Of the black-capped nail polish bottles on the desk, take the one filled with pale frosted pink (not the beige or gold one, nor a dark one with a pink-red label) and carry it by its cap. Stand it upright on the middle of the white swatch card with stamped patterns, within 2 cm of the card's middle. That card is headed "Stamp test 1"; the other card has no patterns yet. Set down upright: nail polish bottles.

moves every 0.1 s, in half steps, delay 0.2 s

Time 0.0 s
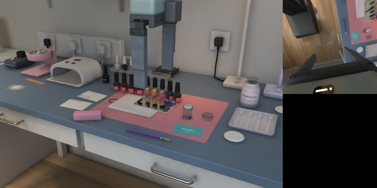C523 R506546381500600500548500587110e482479373

hold
R500504500
R500512500e500512500
R500524500e500524500
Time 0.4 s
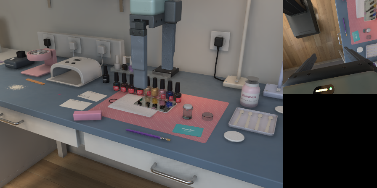C523 R506547381500600500548500587110e482479373

R500536500e500536500
R500548500e500542500
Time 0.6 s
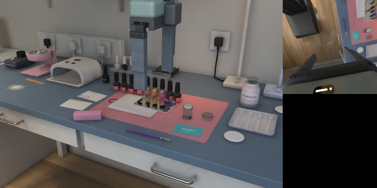C523 R506549381500600500548500587110e482482373

R500558500e500546500
R500558500e500546500
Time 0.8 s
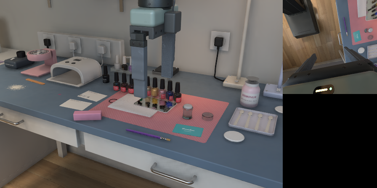C523 R506553381500600500548500587110e482486373

R500558500e500544500
R500558500e500544500
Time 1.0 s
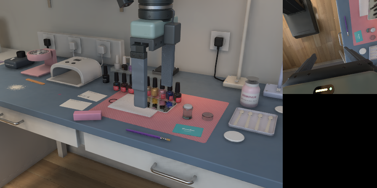C523 R506560381500600500548500587110e482492373

R500558500e500544500
R500560500e500544500
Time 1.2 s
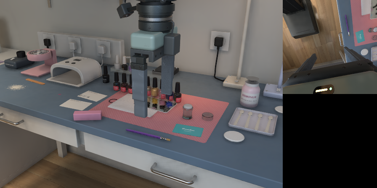C523 R506564381500600500548500587110e482497373

R500558500e500544500
R500558500e500544500
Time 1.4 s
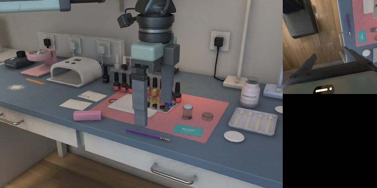C523 R506569381500600500548500587110e482502373

R500558500e500544500
R500558500e500544500
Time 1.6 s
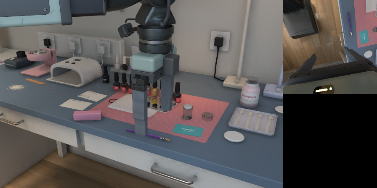C523 R506575381500600500548500587110e482507373

R500556500e500544500
R500556500e500544500
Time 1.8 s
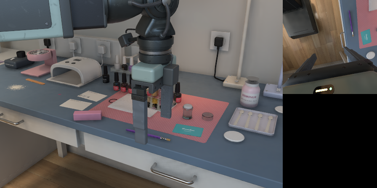C523 R506580381500600500548500587110e482511373

R500550500e500544500
R500540500e500540500
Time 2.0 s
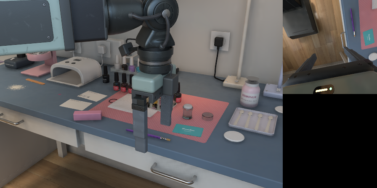C523 R506584381500600500548500587110e482517373

R500524500e500524500
hold
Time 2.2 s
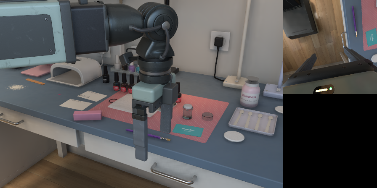C523 R506589381500600500548500587110e482521373

hold
R518498506500500492460
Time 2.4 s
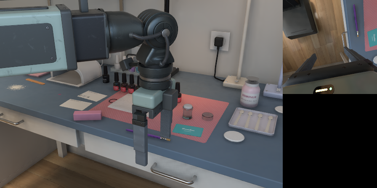C523 R506589381500600500548500587110e482522373

R539498515497500482460
R561494528497498472460
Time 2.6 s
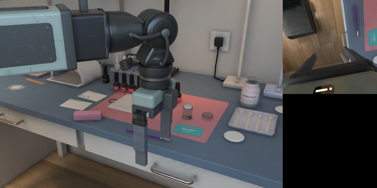C523 R508589382502600500548499587110e482522374

R576488540495498464460
R580482556494498460476
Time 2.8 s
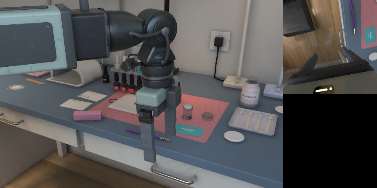C523 R514589384512599498548496588070e482522377

R576476569494498462500
R557476587494498469500
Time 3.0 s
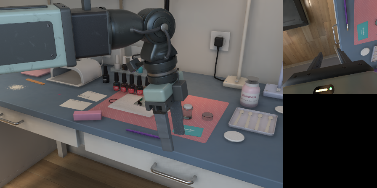C523 R522587390525597496546492588046e482522383

R536480602494498477500
R512488611495498487500
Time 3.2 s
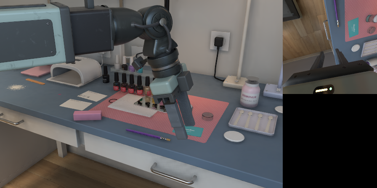C523 R530584401538592493544488589046e482522391

R496494613497498495500
R487498613498498499500
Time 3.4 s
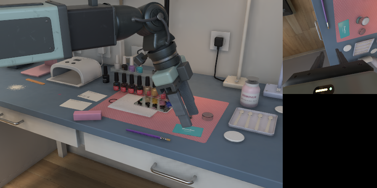C523 R531583413541591492543489589046e482522403

R484500614496498501500
R485500611496498501500
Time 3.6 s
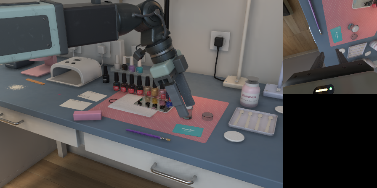C523 R530583422541591491543489590046e481522414

R485500611496498501500
R485500611496498501500
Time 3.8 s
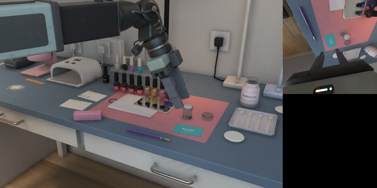C523 R528583434541591489542491590046e481522426

R483500612496498501500
R485500611496498501500
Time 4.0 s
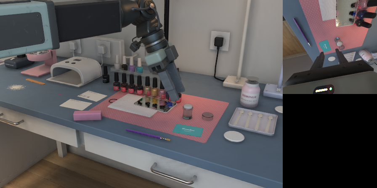C523 R526583446541591488542493591046e481522437

R485500611497500503500
R485502611497500503500
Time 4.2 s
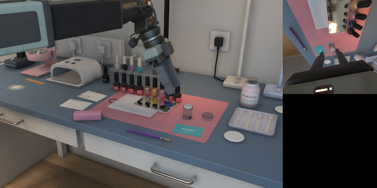C523 R525583461540590486541495591046e480522449

R483500610497498503500
R484500599496498501500
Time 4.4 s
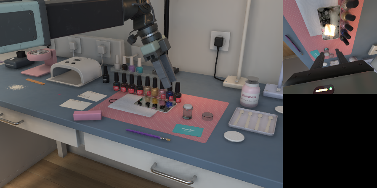C523 R523583473539591485542497591046e480522461

R488500582
R492500558498500500500
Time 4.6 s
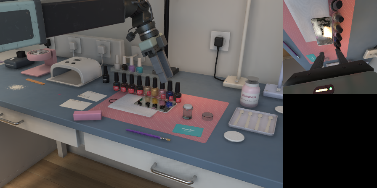C523 R521583484539590483541499591046e479522473

R493500539
R497500521
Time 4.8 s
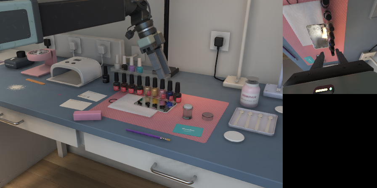C523 R521583488539590483541500591046e479522480

hold
hold
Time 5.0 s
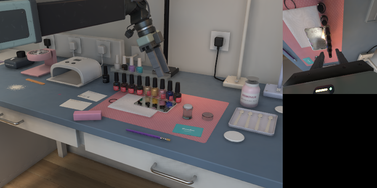C523 R520583491539590482541500591046e479522482

hold
R500506500
R500518500e502518500
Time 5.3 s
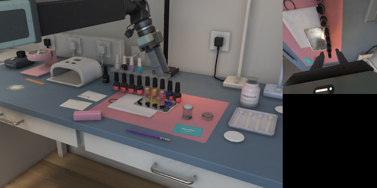C523 R520583491539590483541500591046e479522482

R500536500e504534499
R502548500e504544499
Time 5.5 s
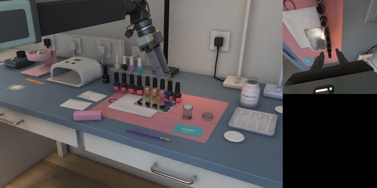C523 R520584491539590483541500591046e479524482

R502550500e504546501
R500544500e500544502
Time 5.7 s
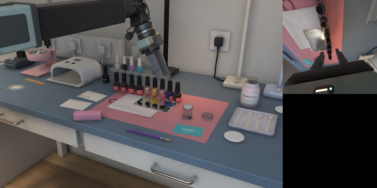C523 R520588491539591483541500591046e479528482

R500530500e500532502
R500512500
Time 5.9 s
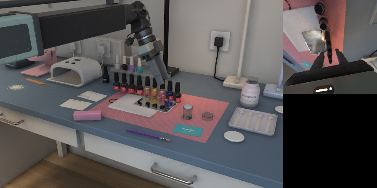C523 R520593491539591483541500591046e479533482

hold
hold
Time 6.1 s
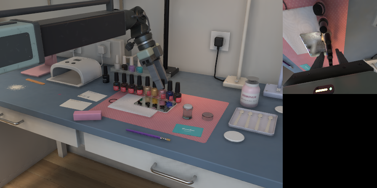C523 R520596491539590483541500591046e479535482

hold
R502500501500500500460
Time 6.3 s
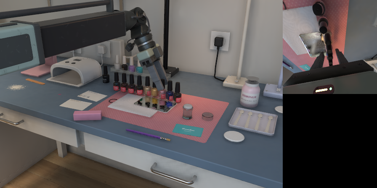C523 R520596491539590483541500591046e479535482

R505500503500500500460
R502500501500500500460
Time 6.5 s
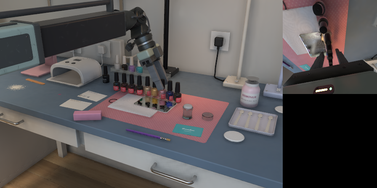C523 R521596491539591483541500591046e479535482

hold
R500500500500500500475
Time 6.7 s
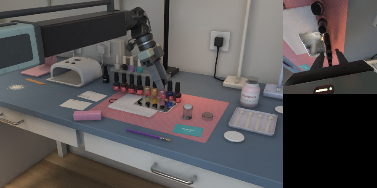C523 R521596491539591483541500591018e480535483

hold
hold
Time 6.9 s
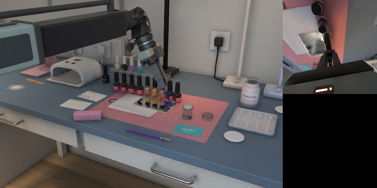C523 R521596491539591483541500591018e480535483

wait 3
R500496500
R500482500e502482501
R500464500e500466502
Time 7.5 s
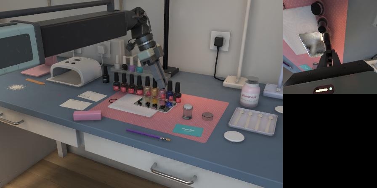C523 R521595491539591483541500591018e480535483

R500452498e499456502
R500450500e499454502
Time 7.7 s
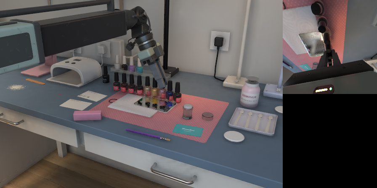C523 R521592491539591483541500591018e480531483

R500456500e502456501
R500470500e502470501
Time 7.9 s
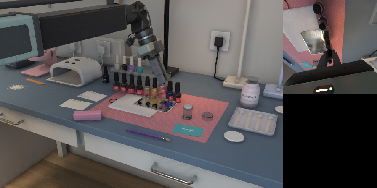C523 R521587491539590483541500591019e480526483

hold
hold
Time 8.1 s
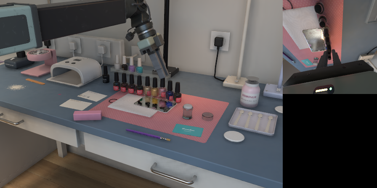C523 R521584491539591483541500591016e480522483

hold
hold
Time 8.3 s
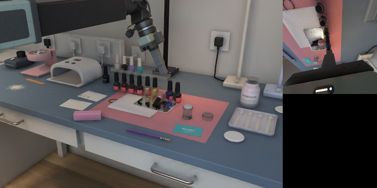C523 R521583491539591483541500591000e480522483

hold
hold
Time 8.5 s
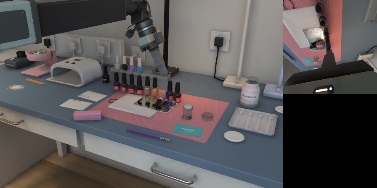C523 R521583491539591483541500591000e480522483

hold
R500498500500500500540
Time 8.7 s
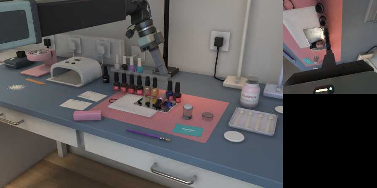C523 R521583491539591483541500591000e480522483

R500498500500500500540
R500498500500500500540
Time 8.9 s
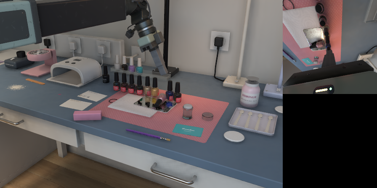C523 R521583491539591483541500591000e480522483

R500498500500500500540
R500498500500500500528
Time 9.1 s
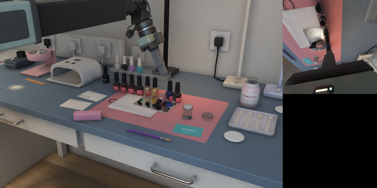C523 R521583491539591483541500591003e480522483

hold
hold
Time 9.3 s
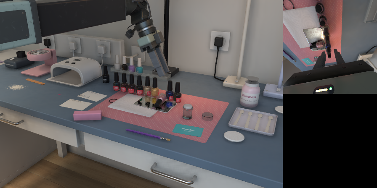C523 R521583491539591483541500591046e480522483

hold
R499496496500492498500
R499494494499484496500
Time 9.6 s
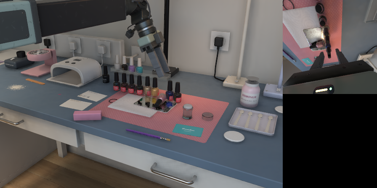C523 R521583491539590483541500591046e480522483

R497492488499476494500
R497492486498468492500
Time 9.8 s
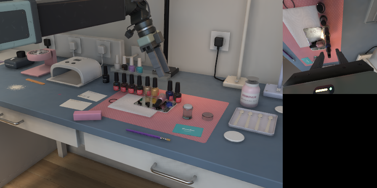C523 R521582490541590485536499593046e478522481

R496490484498464490500
R496488484498464490500
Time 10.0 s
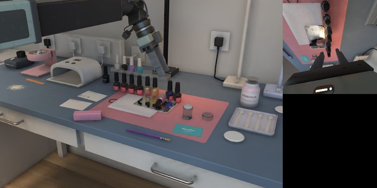C523 R520582489545589489525499597046e475522476

R496488484499466490500
R496488484499466490500
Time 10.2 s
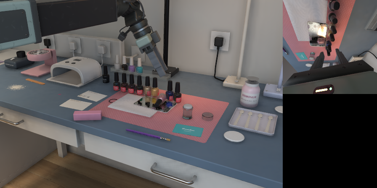C523 R520580487550587496509500600046e472522471

R497488486499464490500
R497488486501464489500
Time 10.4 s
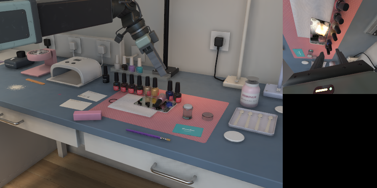C523 R519579486552585501499500600046e469522465

R497488486502464491500
R495488487502464491500
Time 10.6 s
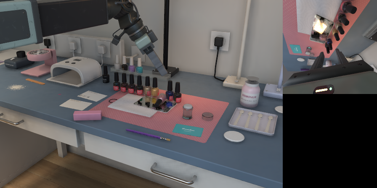C523 R519578484555583508486500599046e467522459

R495486487504466491500
R496486484504466491500
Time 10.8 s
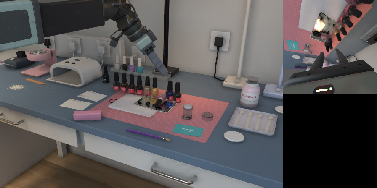C523 R519577483556581516472500596046e465522453

R496486484504464491500
R495486487506464492500
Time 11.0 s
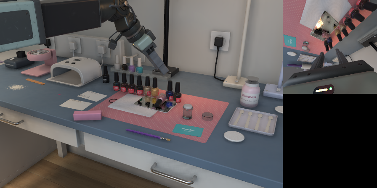C523 R518575481556579526457500590046e464522446

R494486485506464492500
R496486484506464492500
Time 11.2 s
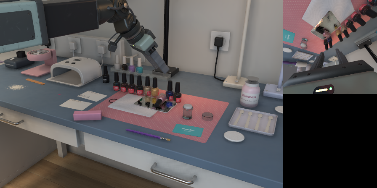C523 R518574480555577533449500586046e464522439

R497486486506466492500
R495486487506466492500
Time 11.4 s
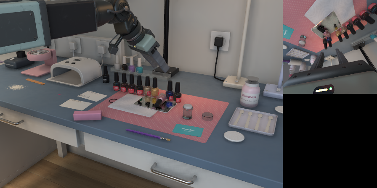C523 R517572478551574544435500576046e465522432

R494484485507464494500
R496484484509464494500
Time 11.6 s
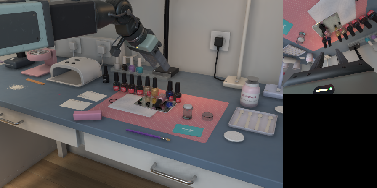C523 R516571477547572551426500567046e466522427

R495484487509464494500
R495484487509464494500
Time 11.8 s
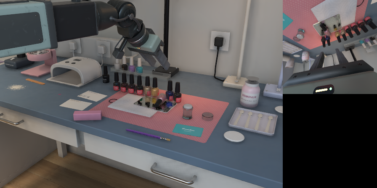C523 R516569475542570557420500560046e469522420

R497484486507468496500
R495486489507474496500
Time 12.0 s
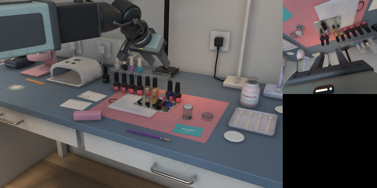C523 R515568474536568564413500549046e472522415

R496490493505480497500
R499494494504486499500
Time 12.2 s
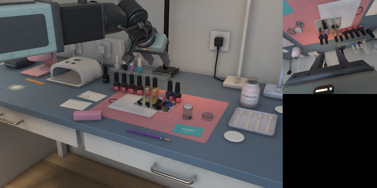C523 R515566473530565569408500540046e474522411

R500498498
hold
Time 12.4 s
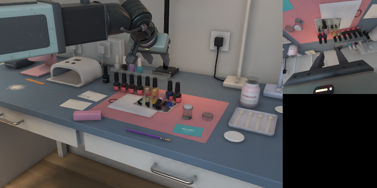C523 R515565472526564572406500534046e476522409

hold
R500502500
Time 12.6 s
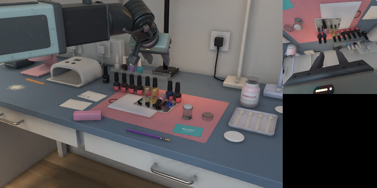C523 R515565472526564572406500534046e477522409

R500512500e500512500
R500524500e500526500
R500538500e500536502
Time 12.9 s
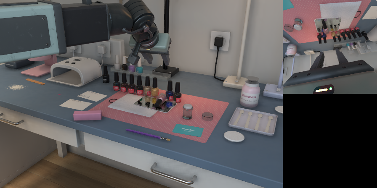C523 R514566472526564572406500534046e477523409

R500550500e501544504
R500560500e504546507
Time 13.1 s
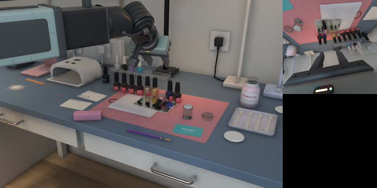C523 R514570472526564572406500534046e476527409

R500558500e503546505
R500550500e500544502
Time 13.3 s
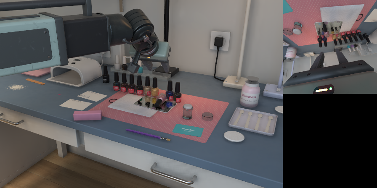C523 R514576472526565571406500534046e477532410

R500550500e500544500
R500552500e500544502
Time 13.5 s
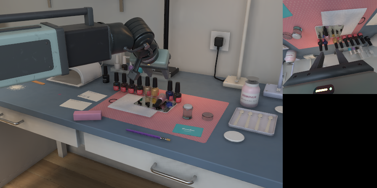C523 R514581472526565571406500534046e477537410

R500550500e500544500
R500550500e500544500
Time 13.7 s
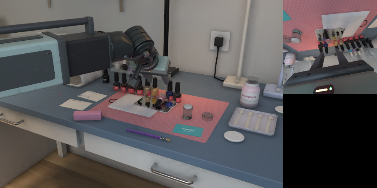C523 R514586472526566571406500534046e477542410

R500552500e500544502
R500552500e500544502
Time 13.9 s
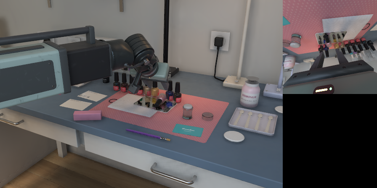C523 R514591472526565571406500534046e477547410

R500548500e500544500
R500544500e500544498
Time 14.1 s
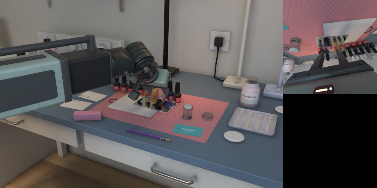C523 R514595472526566571406500534046e477552410

R500536500e499544494
R501524498e499528496
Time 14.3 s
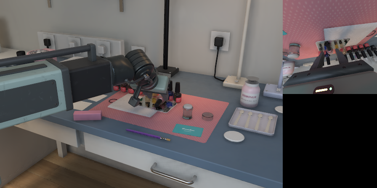C523 R514600472526565571406500534046e477557410

hold
R500500500
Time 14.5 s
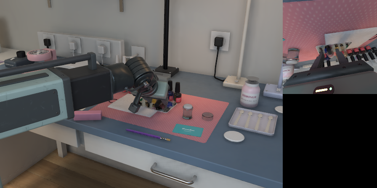C523 R515604472526564572406500534046e477561409

hold
hold
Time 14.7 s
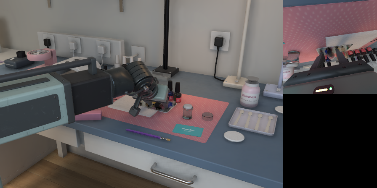C523 R515604472526564572406500534046e477561409

R500500500500500500460
R500500500500500500460
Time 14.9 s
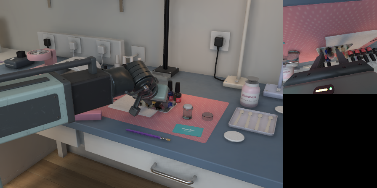C523 R515604472526564572406500534046e477561409

R500500500500500500460
hold
R500500500500500500474
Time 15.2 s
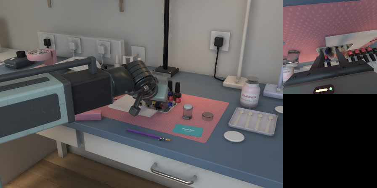C523 R515604472526564572406500534026e477561409

hold
hold
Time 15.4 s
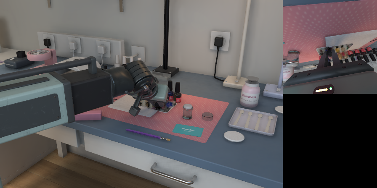C523 R515604472526564572406500534017e477561409

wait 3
R500498500
R500490500e500490498
R500476500e500476500
R500460500e500462498
R500448500e499456496
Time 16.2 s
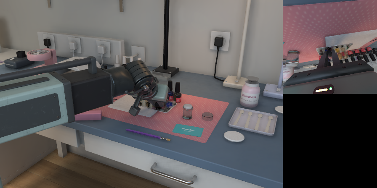C523 R515603472526564572406500534017e477559409

R500440498e496454493
R500442498e496454493
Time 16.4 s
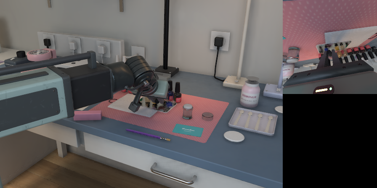C523 R515598472526564572406500534017e477554409

R500446500e499456496
R500446502e500456498
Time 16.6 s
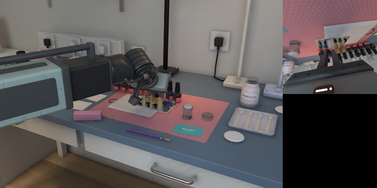C523 R515592472526563573406500534017e476549408

R500446500e500456498
R500448500e500456498
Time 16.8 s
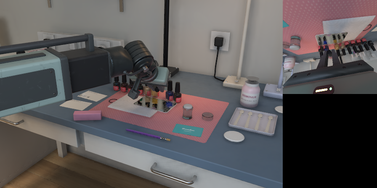C523 R515586472526563573406500534017e476544409

R500450500496500501500e500456500
R500450500e500456498
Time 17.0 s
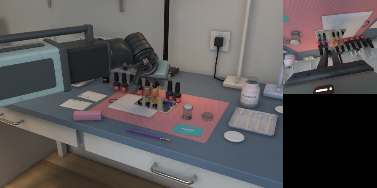C523 R515581472526563573406500534017e476539408

R500454500e500456500
R500464500e501458504
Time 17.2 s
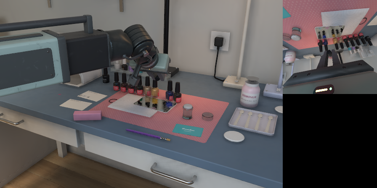C523 R515577472526563573406500534017e476534409

R500480500e501474504
hold
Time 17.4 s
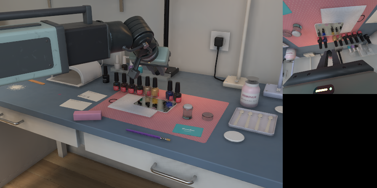C523 R515572472526564573406500534017e477529409

R500500500
hold
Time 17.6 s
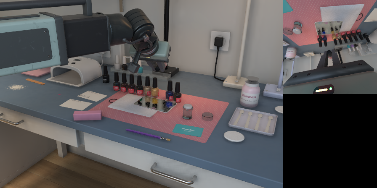C523 R515571472526564572406500534017e477528409

hold
R492506500497504505500
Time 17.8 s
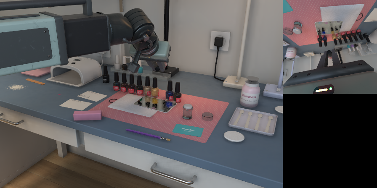C523 R515571472526564572406500534017e477528409

R480514501495510512500
R468524502490516519500
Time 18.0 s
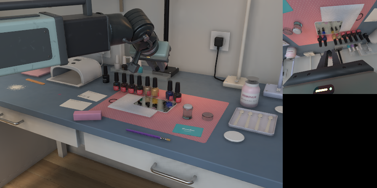C523 R513572472526566571407498536017e476528410

R459530502488520526500
R455532503488522528500
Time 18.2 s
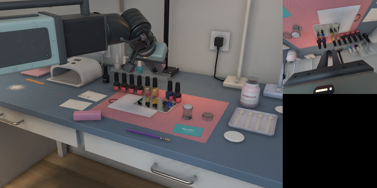C523 R511574472526568568409494540017e473528411

R456532505488522528500
R456532505488520528500
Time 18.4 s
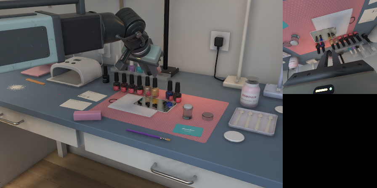C523 R506577473524574563413486548017e470528415

R456530507487520528500
R458528507487522528500
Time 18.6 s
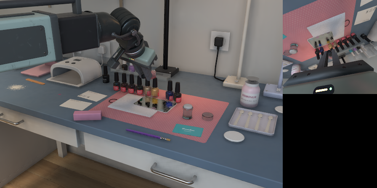C523 R500581473520580557421479557017e468528418

R459524508488522528500
R459522508488522528500
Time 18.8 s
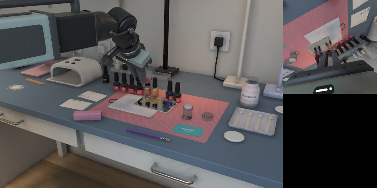C523 R496584474516584552428474565017e467528422

R459520510488522528500
R460518512488522528500
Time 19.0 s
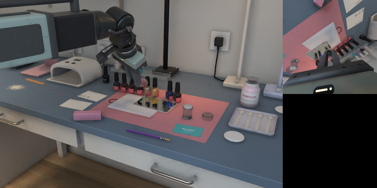C523 R493586475513587548435471570017e466528425

R460516512488522528500
R460514514488520528500
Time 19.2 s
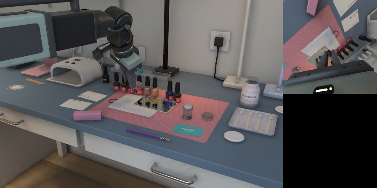C523 R488588476508590544444468576017e465528429

R460510514488520528500
R462508514488522528500
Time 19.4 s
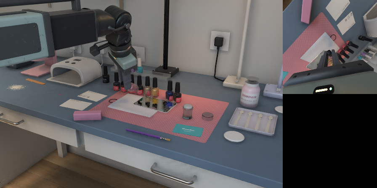C523 R483590478500592538456466583017e465528433

R461506516488522528500
R461502518489522530500
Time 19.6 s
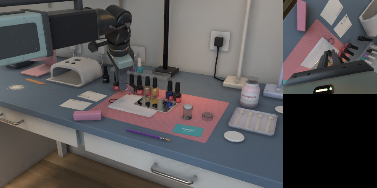C523 R480591479496593536464465587017e466528437

R464500520489522530500
R466498519488522528500
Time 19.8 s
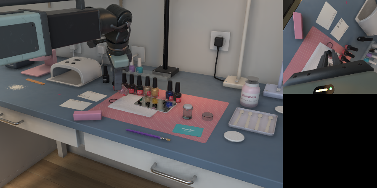C523 R476591481489594532475466591017e466528441

R464494520488522528500
R464492522488522528500
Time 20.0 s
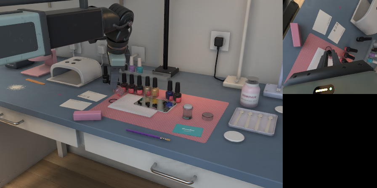C523 R472591484482594529486468594017e468528445

R464490522488522528500
R465486523488522528500
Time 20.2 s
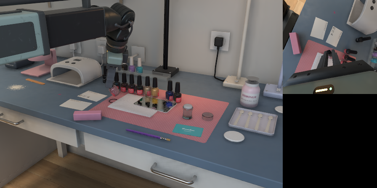C523 R467590486473592527500472596017e469528448

R467484523488522528500
R467482525488522528500
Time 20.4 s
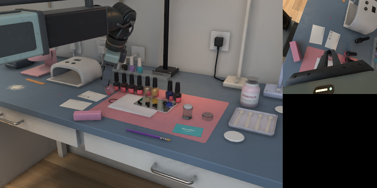C523 R464589488467591526508476597017e470528452

R468478527488522528500
R466476527488522528500
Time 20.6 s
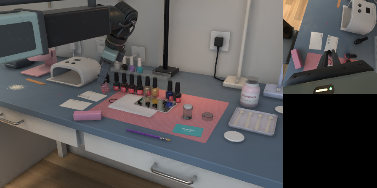C523 R460587492458588525521483596017e471528455

R468476529490520527500
R472476526491518523500
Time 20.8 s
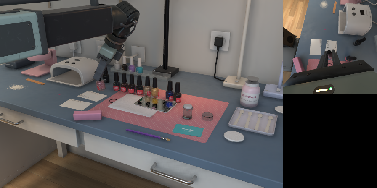C523 R457585494453585525528488595017e472528458

R477478522493516520500
R483482515494512516500
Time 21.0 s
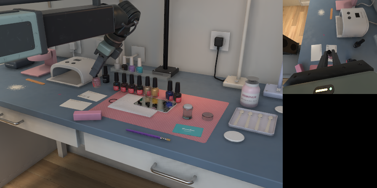C523 R453582497447581525537495593017e473528461

R490488511496508509500
R495494505497504505500
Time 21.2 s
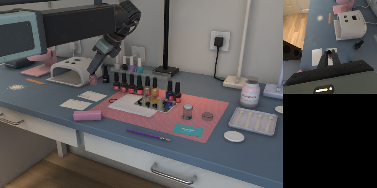C523 R452581499444579526540499592017e474528462

hold
hold
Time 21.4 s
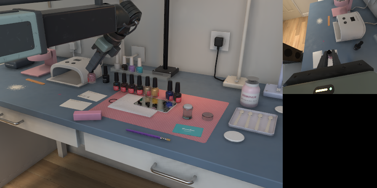C523 R451580499443578526542501591017e474528462

hold
R500510500e500510498
R500526500e500528498
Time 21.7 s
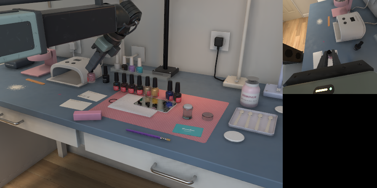C523 R451580499442578526542501591017e474528463

R500542500e498540499
R500552500e496546499
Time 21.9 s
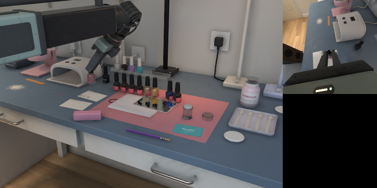C523 R451584499443578526542501591017e474530463

R500552500e496546499
R500542500e501546496
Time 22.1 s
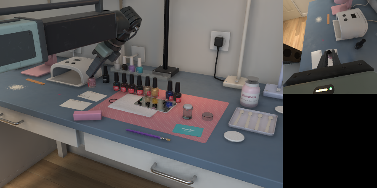C523 R451589499443578526542501591017e474535463

R502526500e503530495
hold
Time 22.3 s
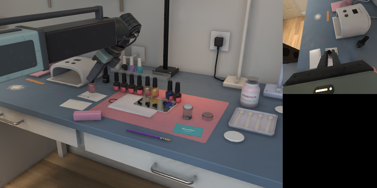C523 R451592500443578526542501591017e474540463

hold
hold
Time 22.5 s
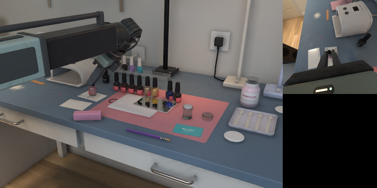C523 R452594499443578526542501591017e474542463

hold
hold
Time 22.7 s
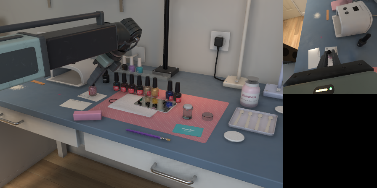C523 R452594499443578526542501591017e474542463

hold
R500502500
R500504500
R500506500e499508496
R500508500e499510496
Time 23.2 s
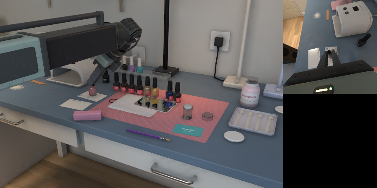C523 R452594499443578526542501591017e474542463

R500510500e499512496
R500500500e500498500
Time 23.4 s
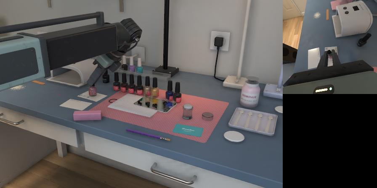C523 R452595499443578526542501591017e474543463

hold
hold
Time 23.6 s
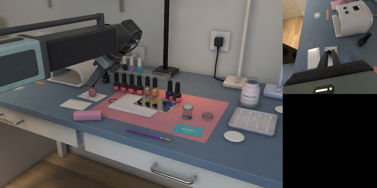C523 R452595499442577526542500591017e474543462

hold
hold
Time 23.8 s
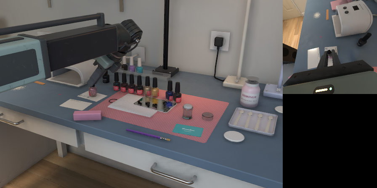C523 R452595499443578526542501591017e474543463

R500500500500500500538
hold
hold
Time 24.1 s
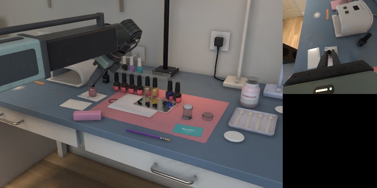C523 R452595499443578526542500591017e474543463

hold
hold
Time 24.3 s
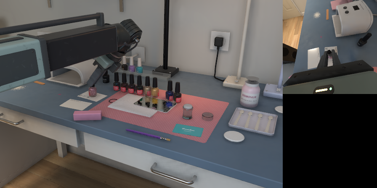C523 R452595499443578526542500591046e474543463

hold
R506498499
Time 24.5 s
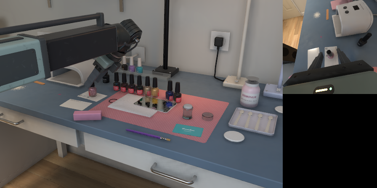C523 R451595499443578526542500591055e474543463

R528496487500500502500
R556494475501500504500
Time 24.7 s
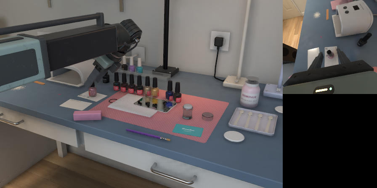C523 R452595499443578526542500591055e474543463

R580492465503500505500
R589490461503500505500
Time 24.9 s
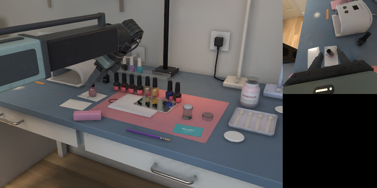C523 R457594497442577526542501591055e480543460

R576492466
R554496476501500504500
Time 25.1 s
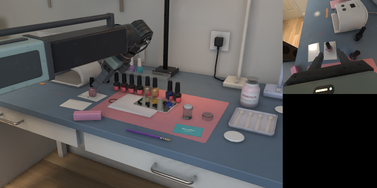C523 R467593493440575527542500591055e489543456

R526498489
R509500496
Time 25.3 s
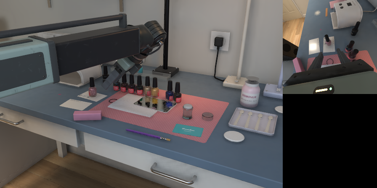C523 R472593490439574528542500591055e495543454

hold
hold
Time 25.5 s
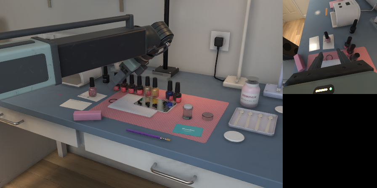C523 R474592489439574528542500591055e497543454

hold
hold
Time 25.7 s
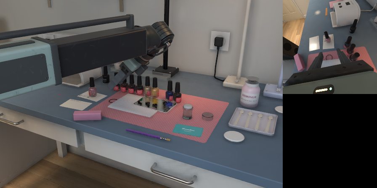C523 R474592489439574528542500591055e497543454

hold
hold
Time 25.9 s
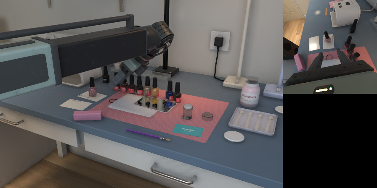C523 R474593489439574528542500591055e497543454

hold
hold
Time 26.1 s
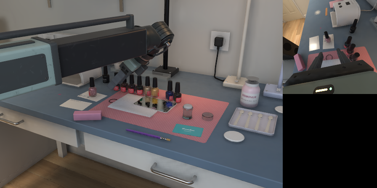C523 R474593489439574528542500591055e497543454

hold
hold
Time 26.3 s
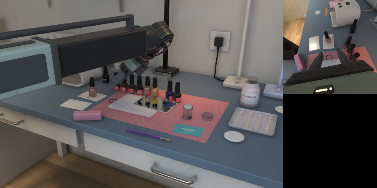C523 R474593489439574528542500591055e497543454

hold
hold
hold
hold
R500498500
done
